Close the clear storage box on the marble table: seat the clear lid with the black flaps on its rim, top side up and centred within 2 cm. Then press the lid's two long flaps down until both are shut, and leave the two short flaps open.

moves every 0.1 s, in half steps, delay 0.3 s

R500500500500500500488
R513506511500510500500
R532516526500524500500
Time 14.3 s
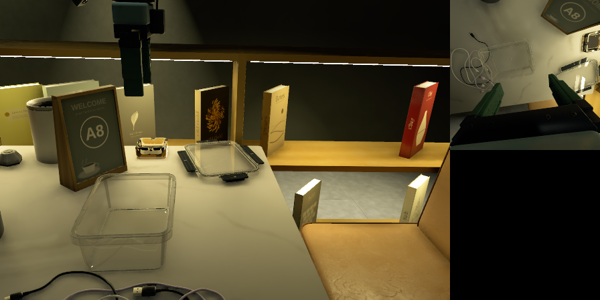C522 R467534407500600500494500600094

R556530544500540500500
R571544559500552500500
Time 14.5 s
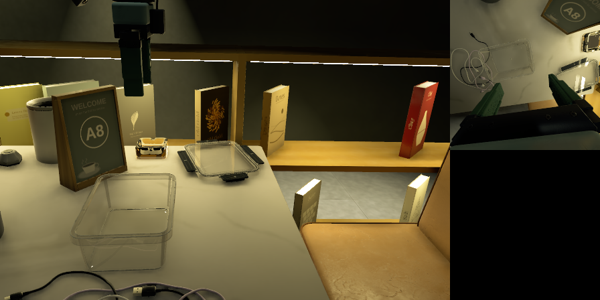C522 R467534407500600500494500600094

R581556568500560500500
R582564567500562500500
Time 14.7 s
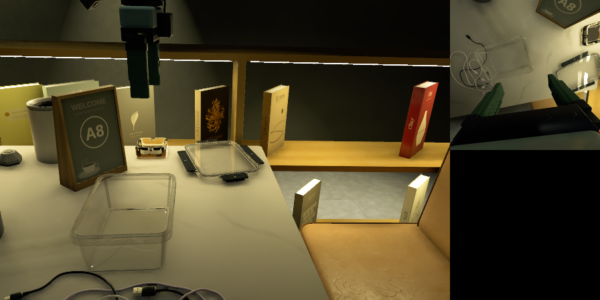C522 R471536410500600500504500600084

R580570563502564499500
R578574562502564499500
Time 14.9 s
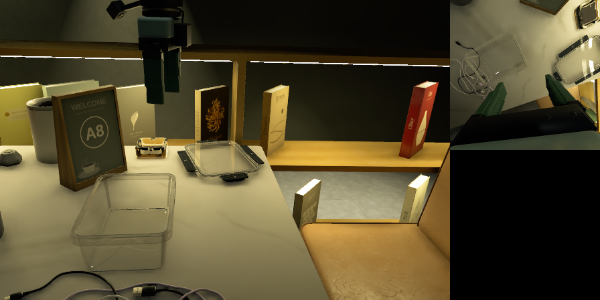C522 R479540416500600500522500598082

R574578560502564499500
R569582555499562498500
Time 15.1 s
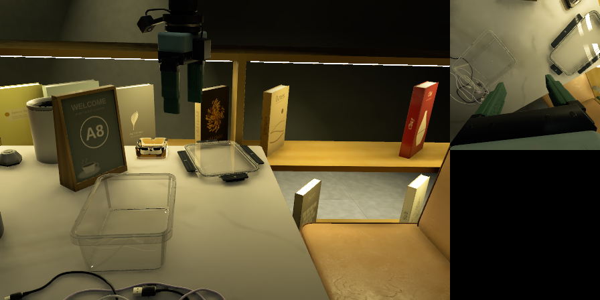C522 R487547422500600499542501591082

R566588553499564498500
R562592550502562499500
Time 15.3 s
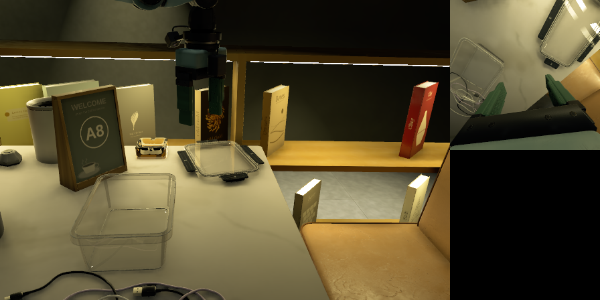C522 R492552427500600500557500582082

R554592544502556499500
R542588534502548499500
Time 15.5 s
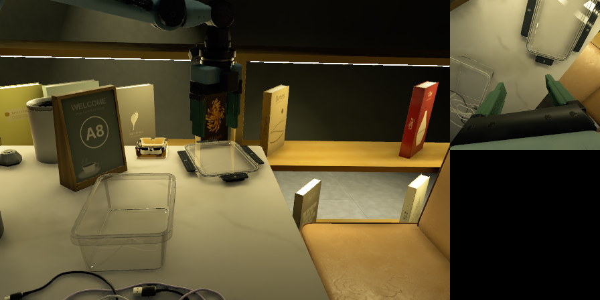C522 R501563433500600499576501565082

R526572522500532500500
R516554512
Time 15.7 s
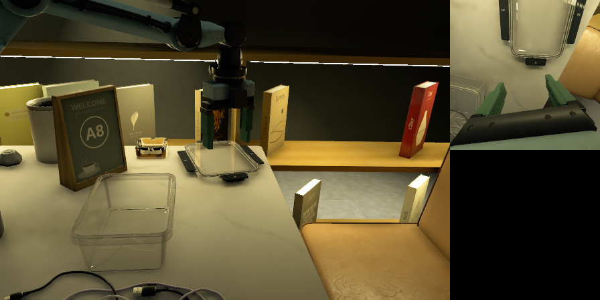C522 R507572438500600500588500547082

R507532505
hold
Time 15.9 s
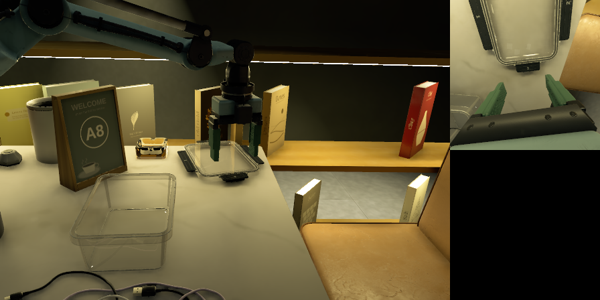C522 R511580441500600500594500533082

hold
hold
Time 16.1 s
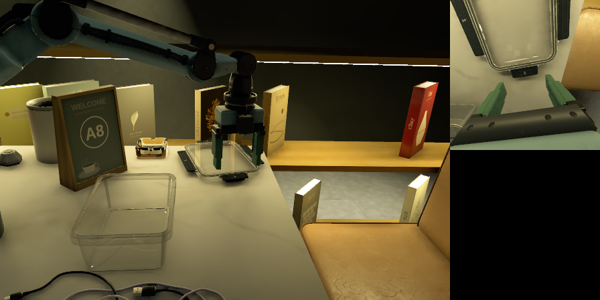C522 R512585442499600500595501530082

hold
R497520504
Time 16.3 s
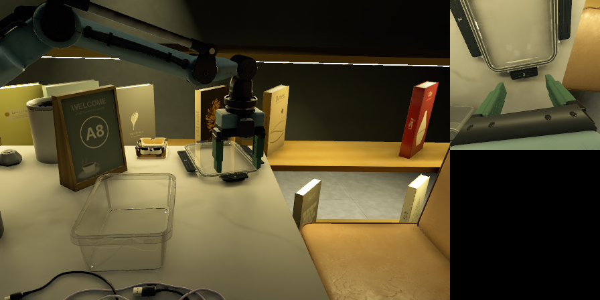C522 R512586442499600500595501530082

R494540506
R495546507
R497536506
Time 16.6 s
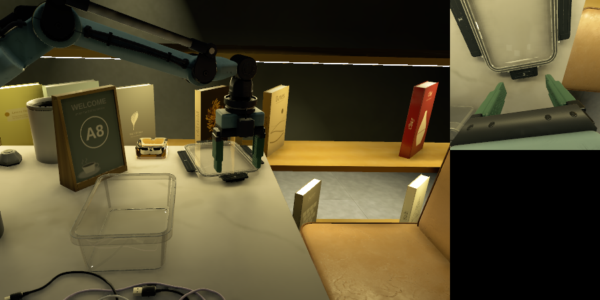C522 R512586442499600500595501530082

R498524508
R497514511
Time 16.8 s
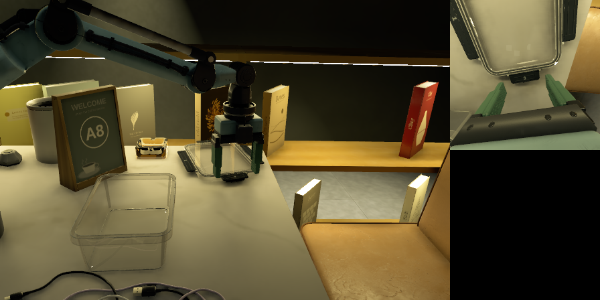C522 R511591443500600500595500530082

R497506511
R497502511
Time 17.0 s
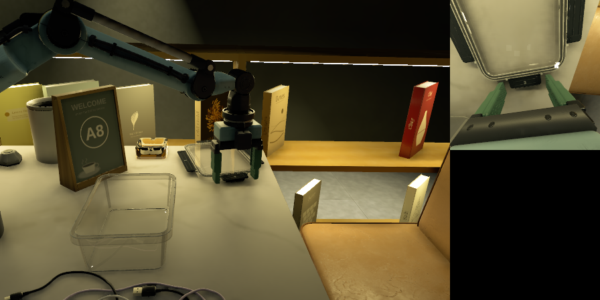C522 R511594444500600500595500530082

hold
hold
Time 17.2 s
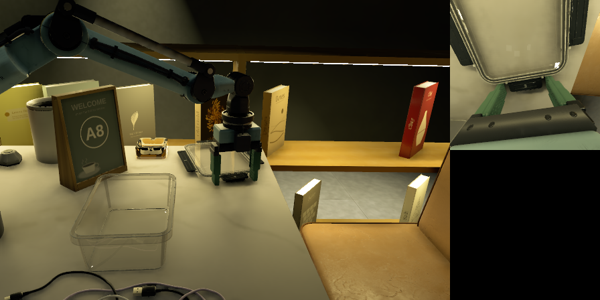C522 R511595445499600500595501530082

hold
R500500500500500500460
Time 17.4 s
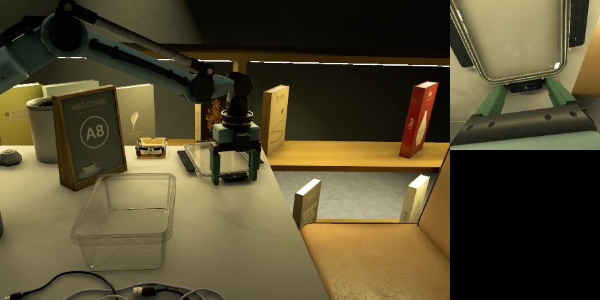C522 R510595445499600500595501530082

R500500500500500500460
R500500500500500500460
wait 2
R500500500500500500460
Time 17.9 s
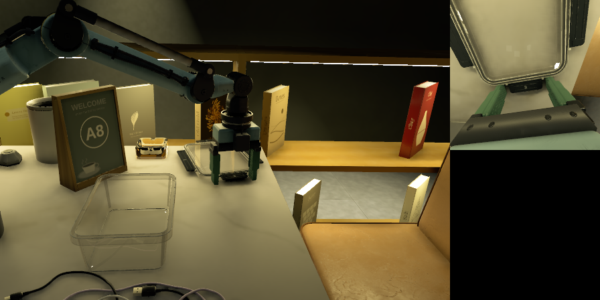C522 R510595446500600500595501530082

R500500500500500500490
R500500500500500500490
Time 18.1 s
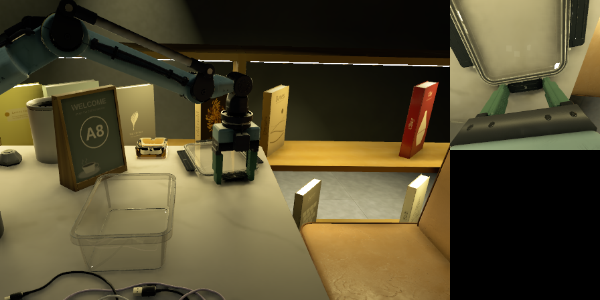C522 R510595446500600500595500530063

R500498500500500500490
R500482500
R499462498
R495434491500502500500
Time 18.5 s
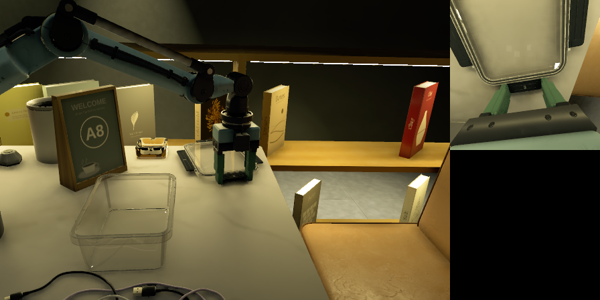C522 R510595446500600500595500530062

R490414478
R479406457502504499500
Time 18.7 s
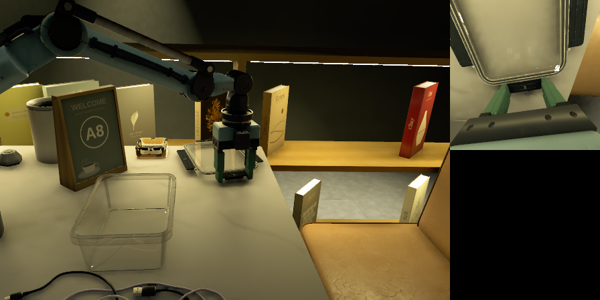C522 R510593446500600500595501530062

R469410435502506499500
R457426414500506500500
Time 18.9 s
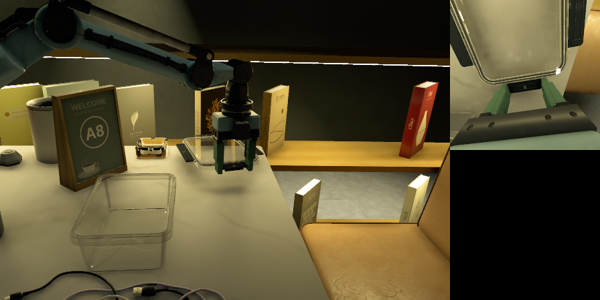C522 R510586445500600500595500530062

R452442401501508502500
R448458394501508502500
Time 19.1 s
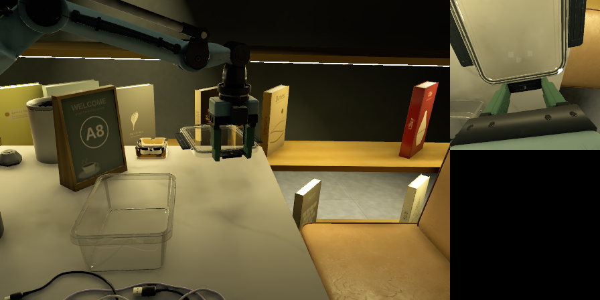C522 R508577440500600500596500529062

R445468388501510502500
R444478385501510502500
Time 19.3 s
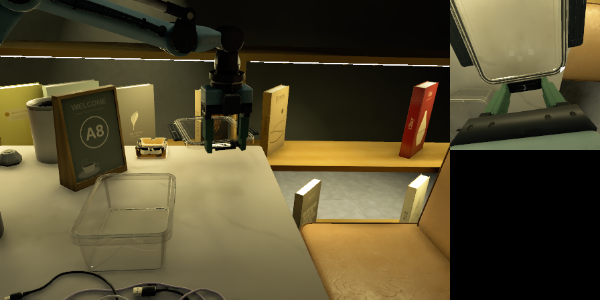C522 R503570431500600500596500527062

R444484385501510502500
R444490385500508500500
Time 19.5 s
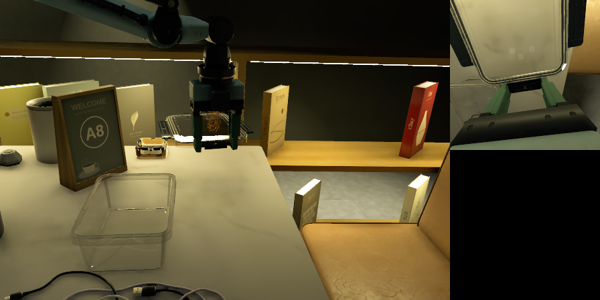C522 R500567424500600501597500524062

R445494387498508501500
R444496385498508501500
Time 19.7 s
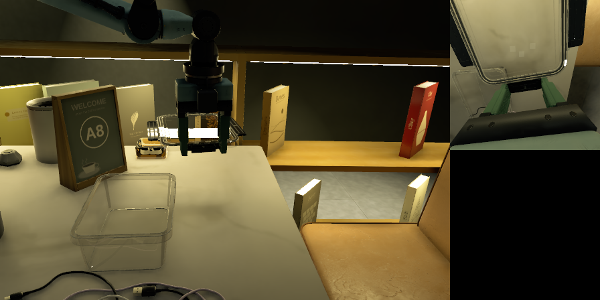C522 R493564410500600502598500520062

R445498384501510502500
R444500382501510502500
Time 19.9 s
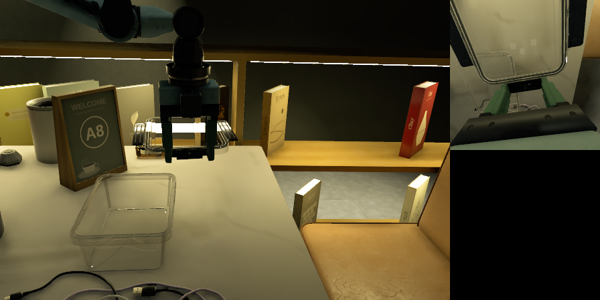C522 R489563401500600502598499518062

R445502384501510502500
R449504395
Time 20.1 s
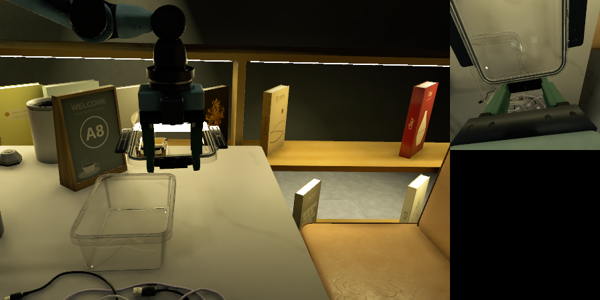C522 R482563388500600502599500515062

R457504409498504501500
R470504432498502501500
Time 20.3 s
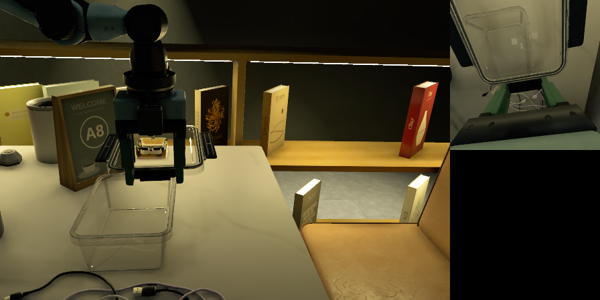C522 R476563376500600503599500511062

R478502453
R489500476
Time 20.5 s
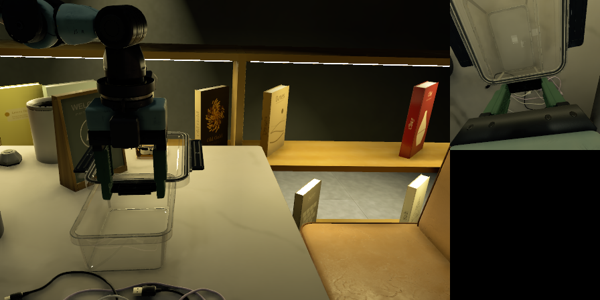C522 R471563366500600503600500510062

hold
hold
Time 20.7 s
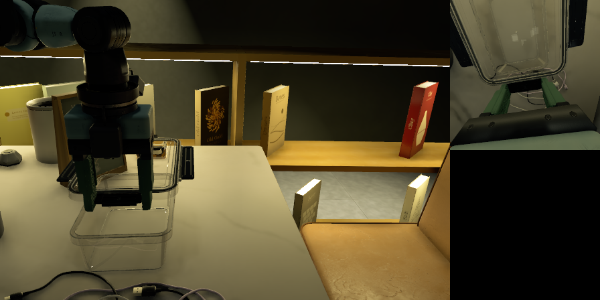C522 R468564360500600502600500509062

hold
hold
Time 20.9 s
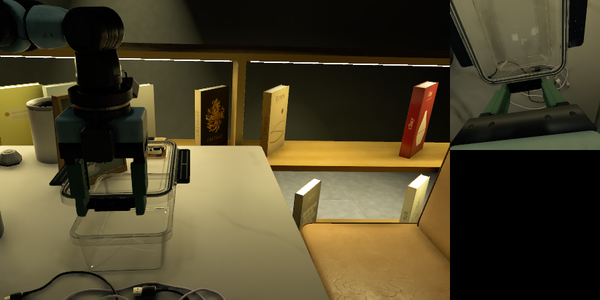C522 R467564358500600502600500509062

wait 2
R496520497506500494500
R492540498509500491500
R491552496510500490500
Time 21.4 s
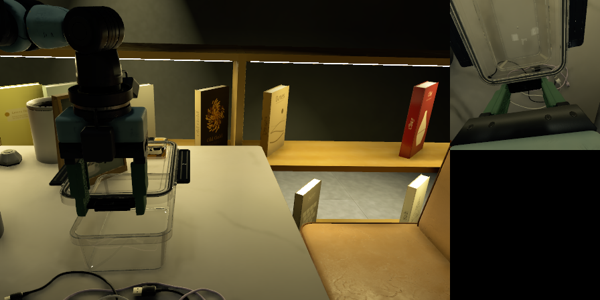C522 R467564358500600502600500509062

R494552497508500493500
R499546498
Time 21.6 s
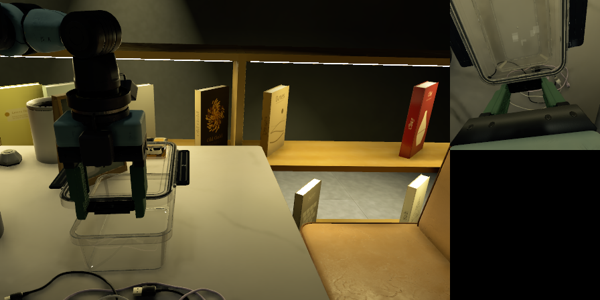C522 R467566358502600504600498509062

R501538502
R507522508
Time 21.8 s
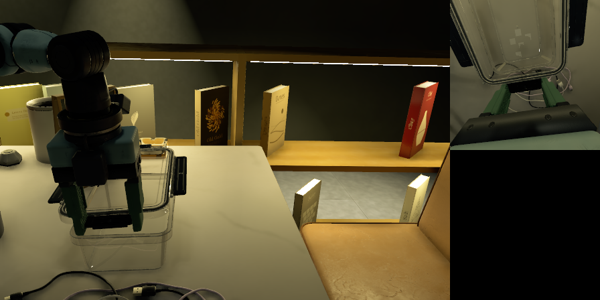C522 R466571357505600507599494509062

R512510514
R512504514498500501500
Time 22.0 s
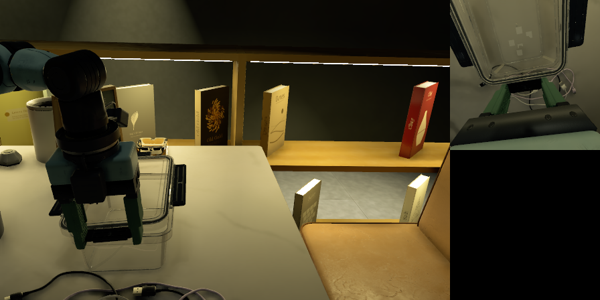C522 R466576357506600508599494508062

R508504507495500503500
R504506503491500505500
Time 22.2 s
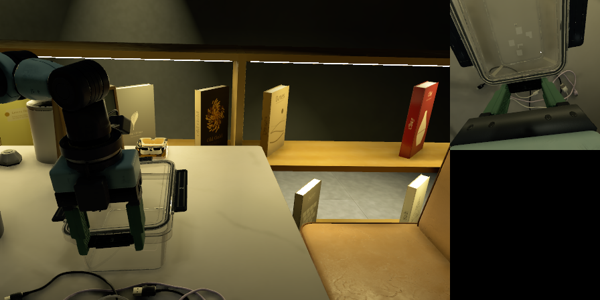C522 R467578358506600508599494508062

R501506502490502508500
R501506502492502507500
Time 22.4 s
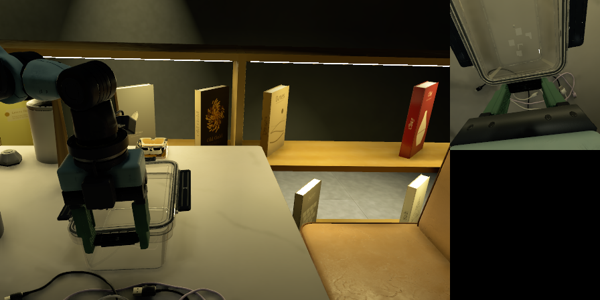C522 R468578359505600507599494509062

R500506500496500505500
hold
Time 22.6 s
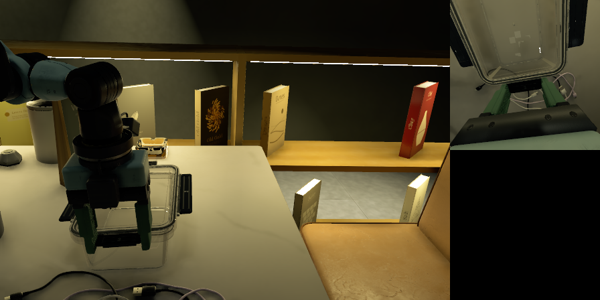C522 R468579360503600503600497509062

hold
R500500500500500500500
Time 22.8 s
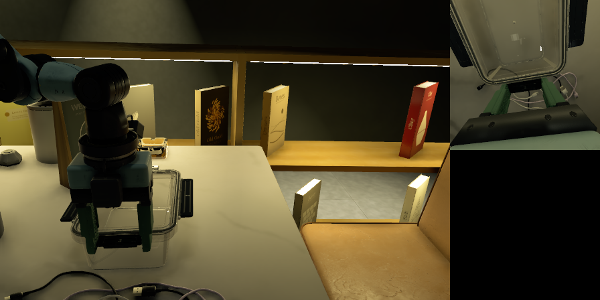C522 R468580360501600501600499508062

hold
hold
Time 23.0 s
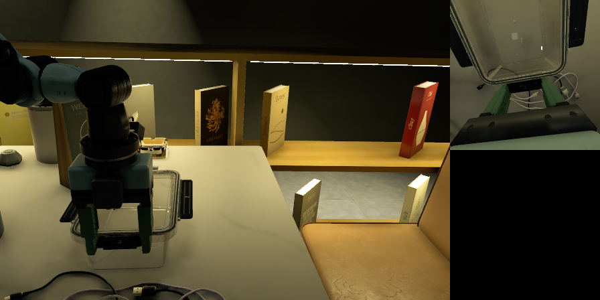C522 R468580360500600500600500508062

R500500500500500500532
hold
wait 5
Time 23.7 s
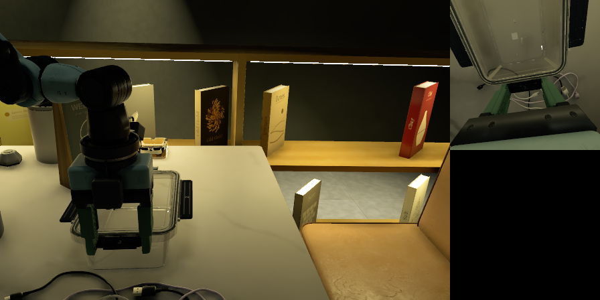C522 R468580360500600500600500508062

hold
R499490498
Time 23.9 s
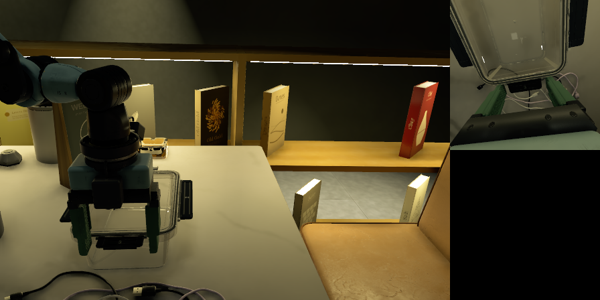C522 R468580360500600500600500508089

R500474496
R493462508500500496500
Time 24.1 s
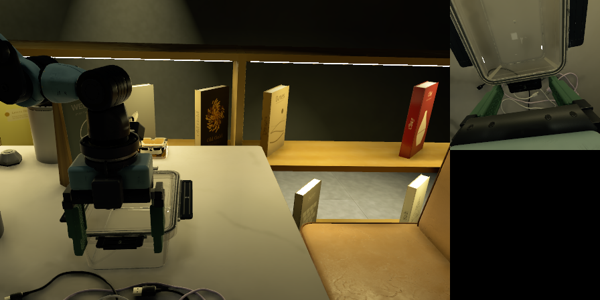C522 R468580360500600500600500508094

R483462535500500491500
R468470566500500484500
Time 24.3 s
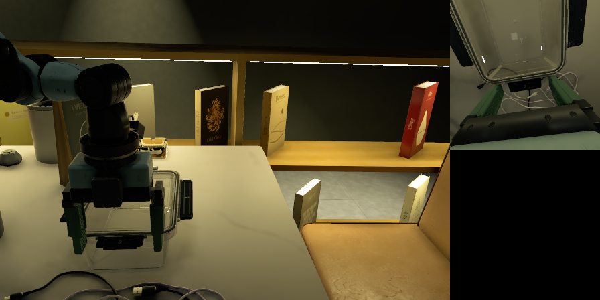C522 R468579359500600500600500508094

R460478586502500478500
R455488596503500476500
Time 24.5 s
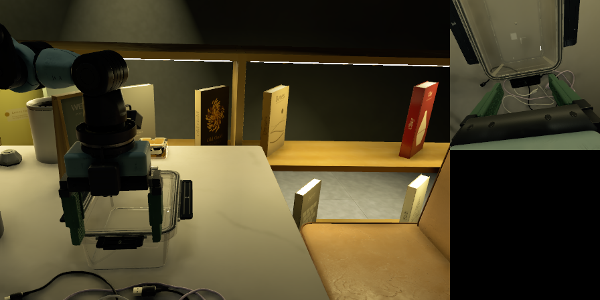C522 R467575360502600500600498508094

R456496598503500476500
R460504586503500480500
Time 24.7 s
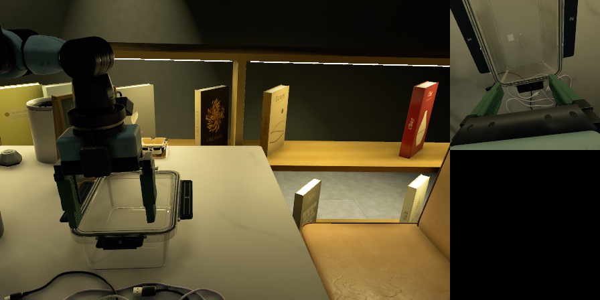C522 R464572368508600500599492508094

R469512567503500485500
R481514540503500489500
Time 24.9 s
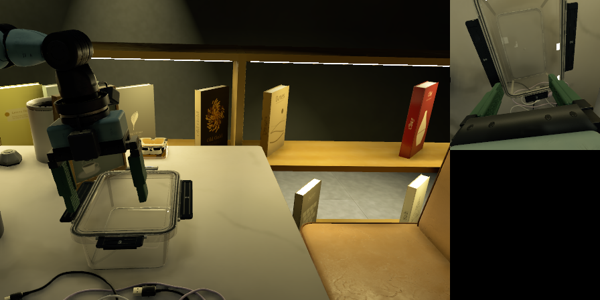C522 R459571377516599501598484508094

R492508518
R498502505
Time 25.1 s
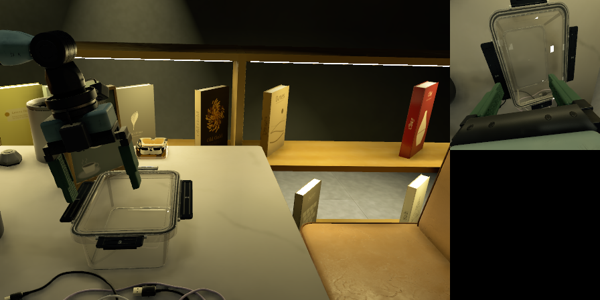C522 R456571385523597501597477508094

hold
hold
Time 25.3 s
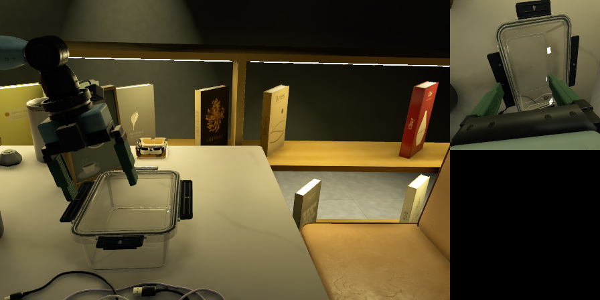C522 R454573389526597502596474508094

hold
R500520500
R500540500
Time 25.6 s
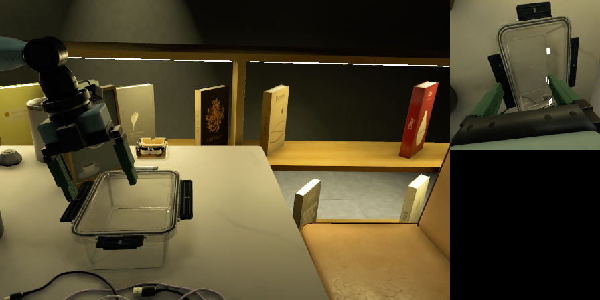C522 R454573389526597502596474508094

R501544502
R498532501
R498516501
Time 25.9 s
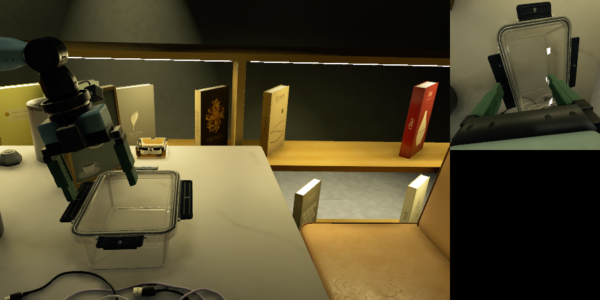C522 R454574389526597502596474508094

hold
R497506499499502503500
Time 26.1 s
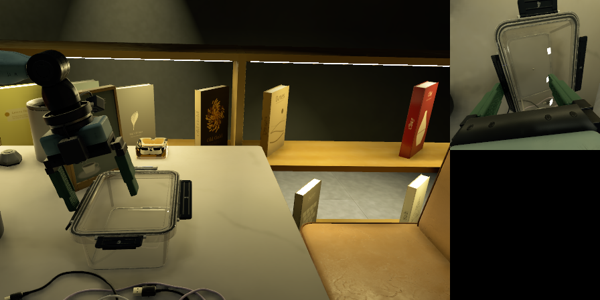C522 R454578389526597502596474508094

hold
R497504499
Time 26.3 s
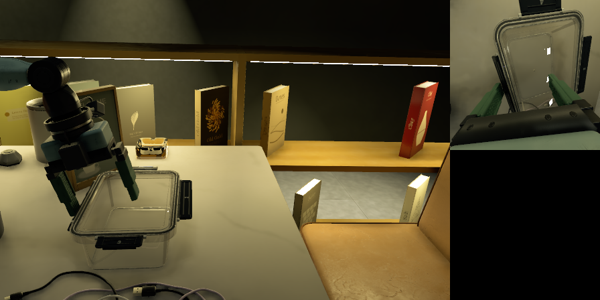C522 R454580389527596502596473508094

hold
hold
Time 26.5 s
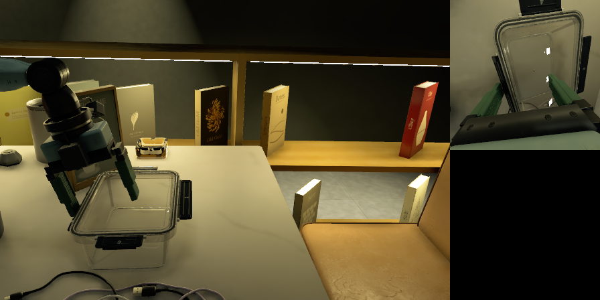C522 R454580389527596502596473508094

R498504501499500503477
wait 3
R494506501
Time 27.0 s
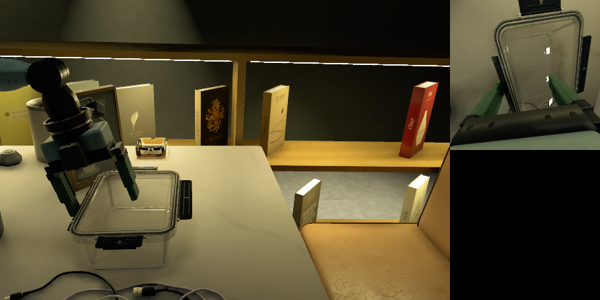C522 R454580389527596502596473507094

hold
R496502500
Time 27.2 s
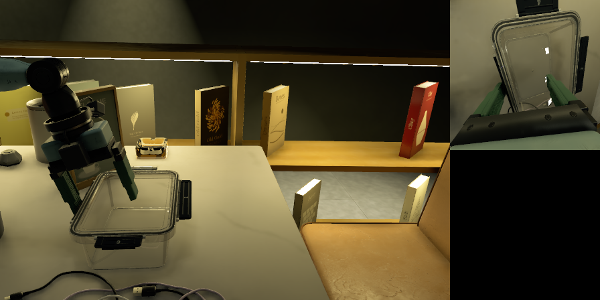C522 R455580389529596502596471507081

R494496501
R496496500
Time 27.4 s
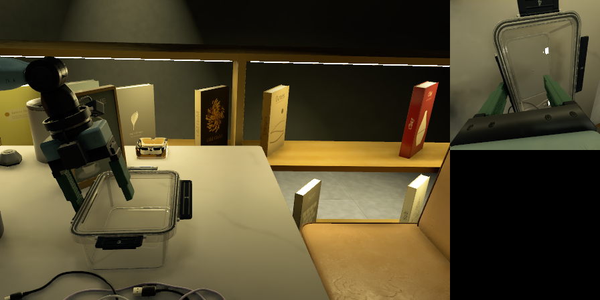C522 R454579389529596502596471507075

hold
R500498500
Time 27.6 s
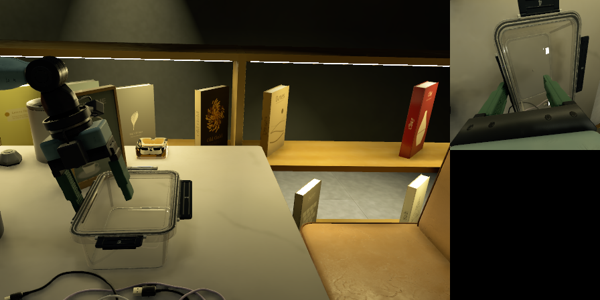C522 R454579389528596502596472507074

hold
hold
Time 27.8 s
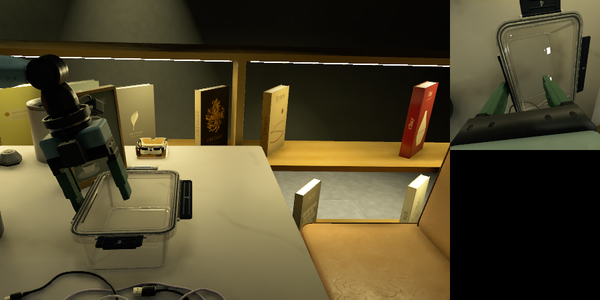C522 R454579389527596502596473507071

R497478499500500500523
R497460499499500503500
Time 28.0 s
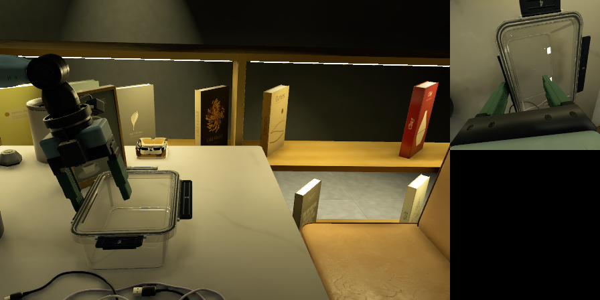C522 R454579390526596502596474507071

R512458500499500514500
R536472503497500524500
R555488504497500531500
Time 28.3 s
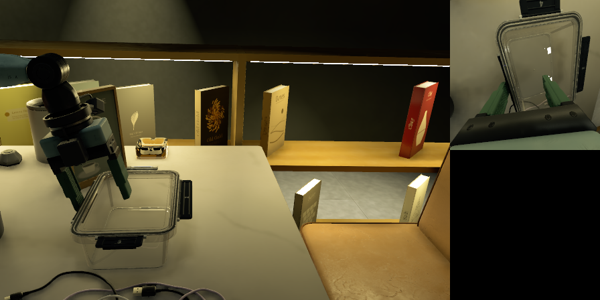C522 R454578389526597502596474508071

R559498504497500536500
R561502503498500538500
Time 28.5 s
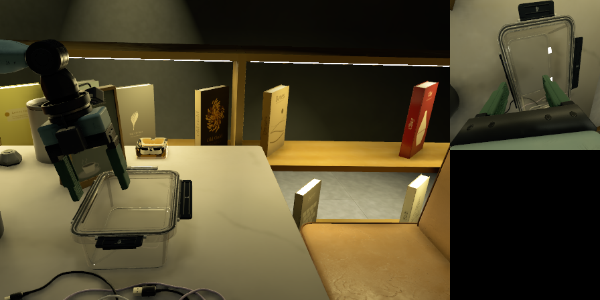C522 R454573389523597501597477508076

R566500505497500540500
R566498505497500540500
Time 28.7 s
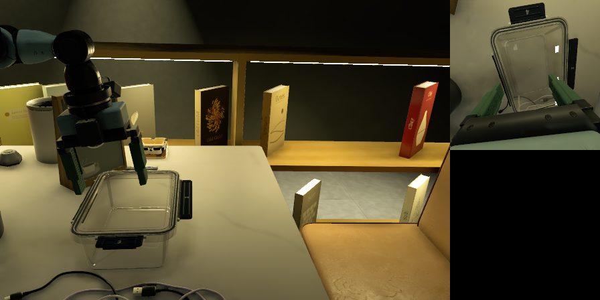C522 R459571390513599500599487508094

R557504505499500535500
R540510503497500524500
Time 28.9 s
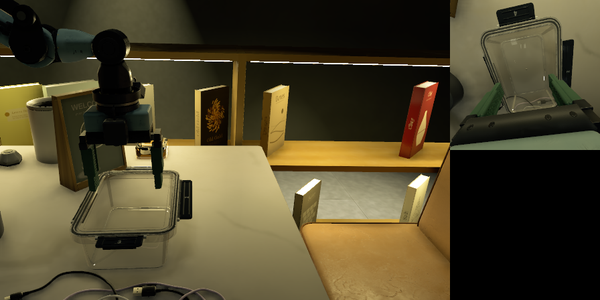C522 R465572390499600500600501508094

R522508502498500513500
hold
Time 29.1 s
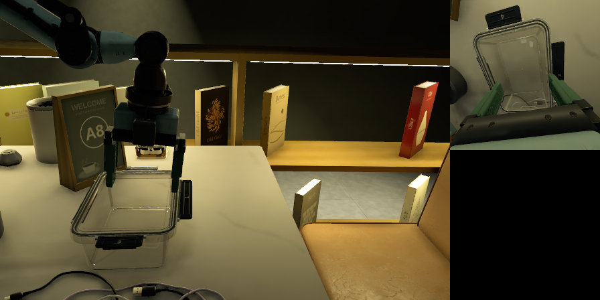C522 R472571391485599498599515508094

hold
hold
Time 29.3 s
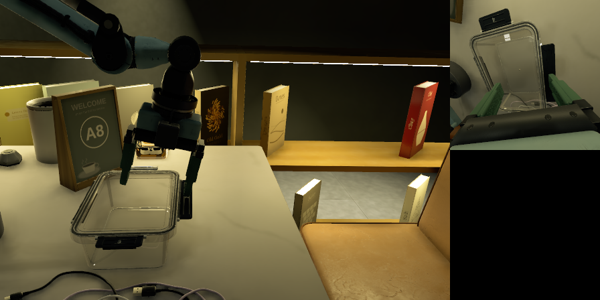C522 R476572391476597498597524508094

hold
R500520500502498499500
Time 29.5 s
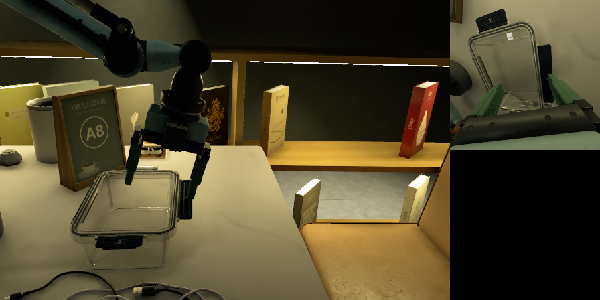C522 R477573391474596497596526508094

R500540500
R500544500500498500500
R500532500
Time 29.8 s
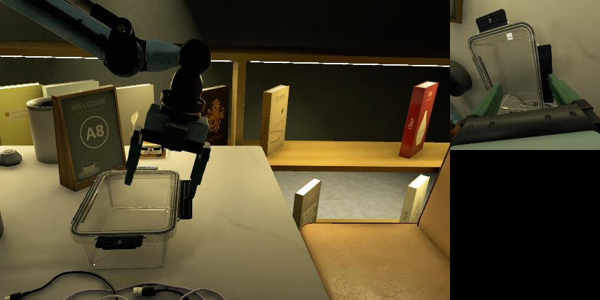C522 R477573391474597497596526508094

R498516501
hold
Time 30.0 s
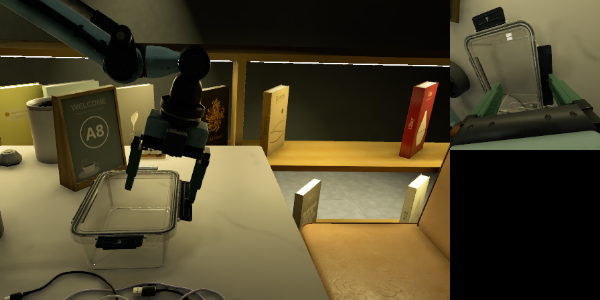C522 R477576391474597498596526509094

hold
R500506500501500497477
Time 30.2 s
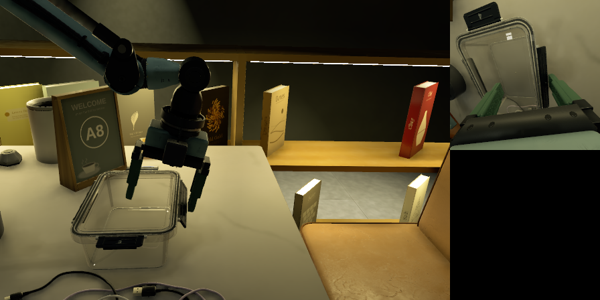C522 R477580391474597497596526509094

R499506503
hold
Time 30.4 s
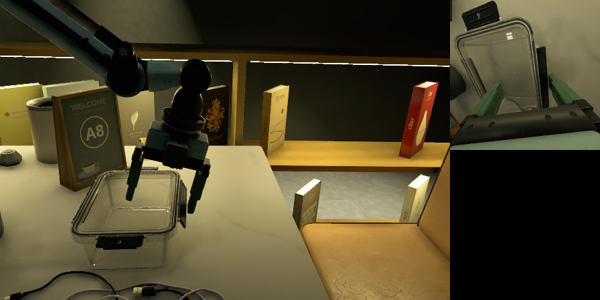C522 R477580391473596497596527509094

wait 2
R504506503
R503502501
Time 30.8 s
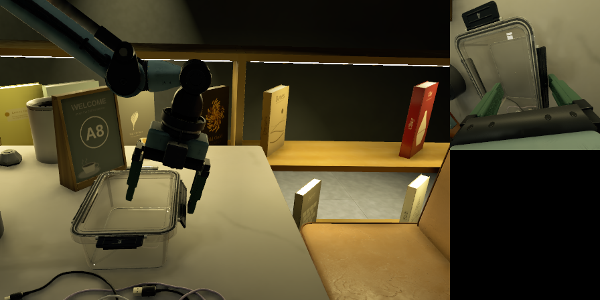C522 R477580391473596497596527509094

R503496501
R503496501
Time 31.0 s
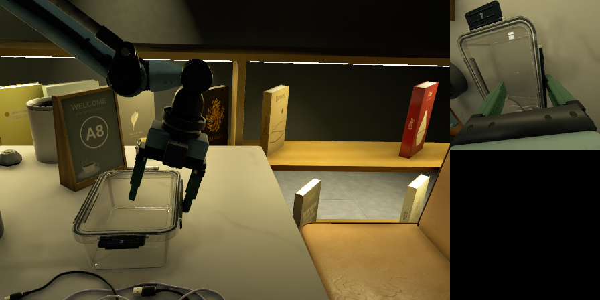C522 R477580391472596497595528509075

R502496499501500497500
hold
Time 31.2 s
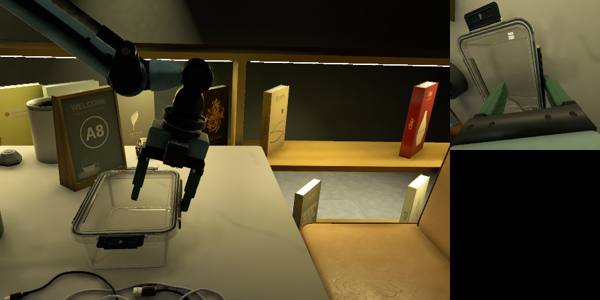C522 R477579391472596497596528509074

R500500500
hold
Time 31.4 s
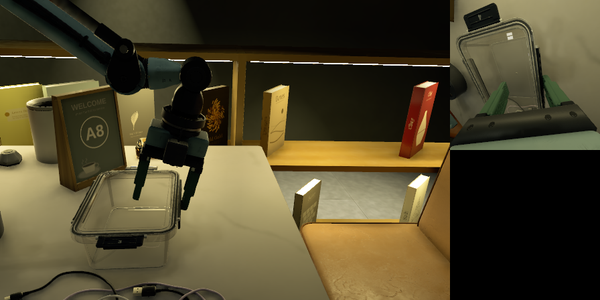C522 R477579391474596497596527509071

R503488501500500500523
R507468501
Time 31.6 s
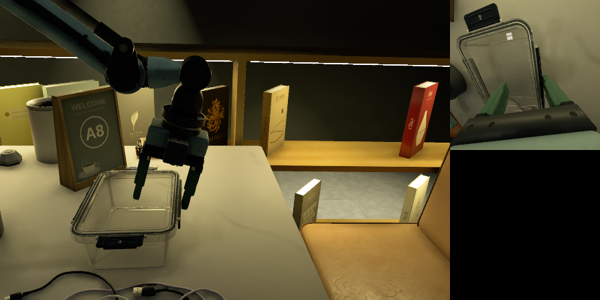C522 R477579391474596498596526509071

R507444501501500493500
R507428501502500483500
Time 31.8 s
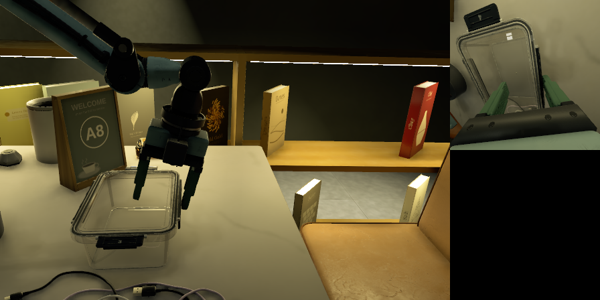C522 R477579391474597498596526509071

R507418501502500474500
R507416501501500470500
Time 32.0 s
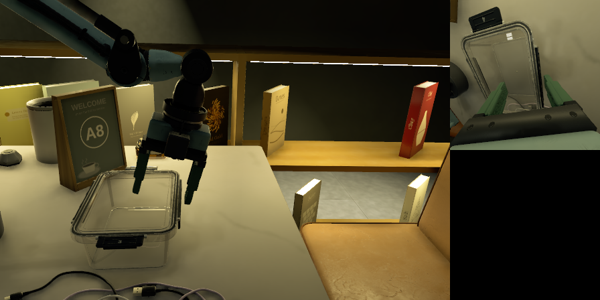C522 R478575391474597498596526509084

R507424501502500471500
R505440502502500478500
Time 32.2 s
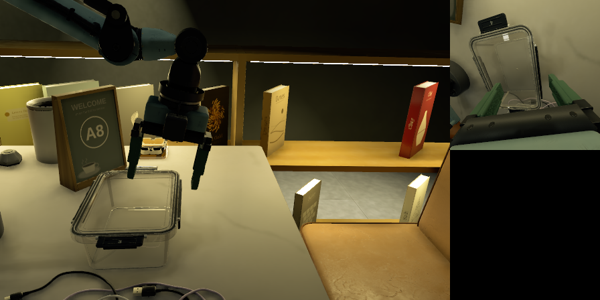C522 R479567392481598498598519509094

R504462500501500486500
R503482501
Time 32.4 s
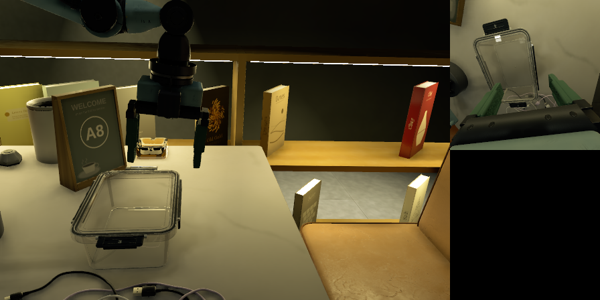C522 R479559392491600499599509509094

hold
R500500500
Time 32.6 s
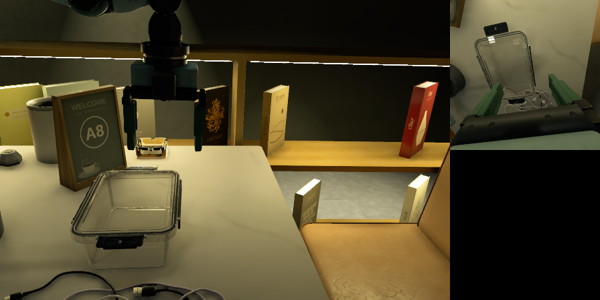C522 R480553392498600500600502509094

hold
hold
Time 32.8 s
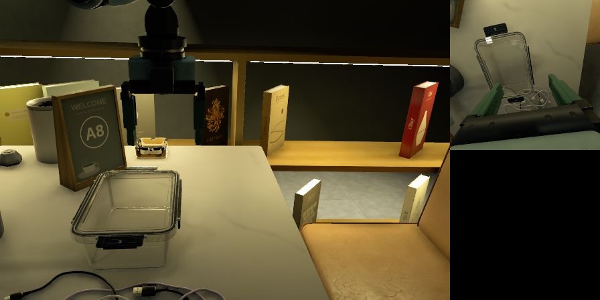C522 R480552392500600500600500509094

hold
hold
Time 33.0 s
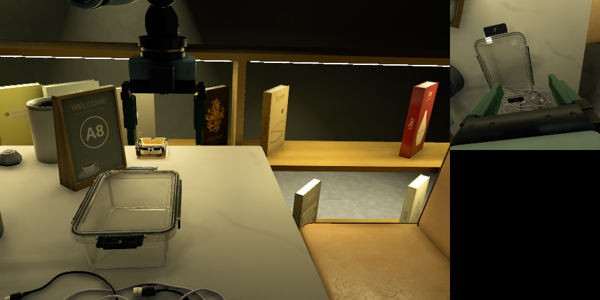C522 R480552392500600500600500509094

hold
hold
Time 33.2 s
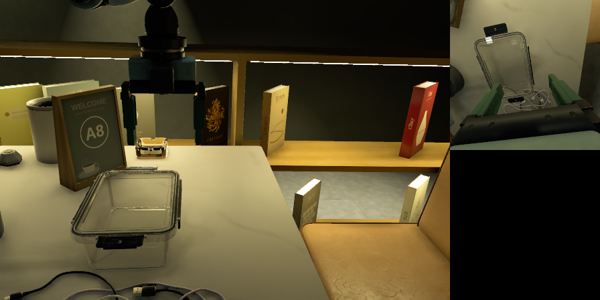C522 R480552392500600500600500509094

hold
hold
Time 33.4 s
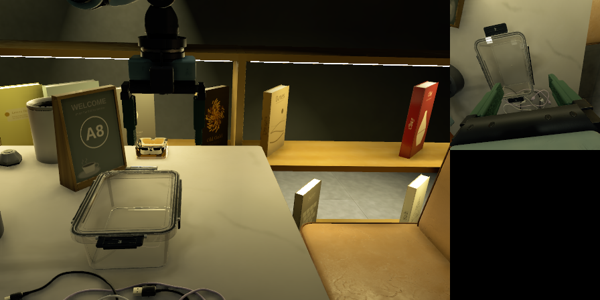C522 R480552392500600500600500509094

hold
hold
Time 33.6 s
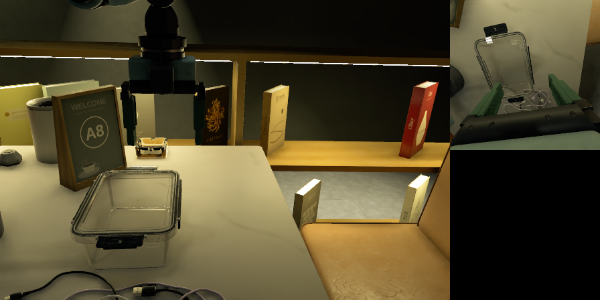C522 R480552392500600500600500509094

done
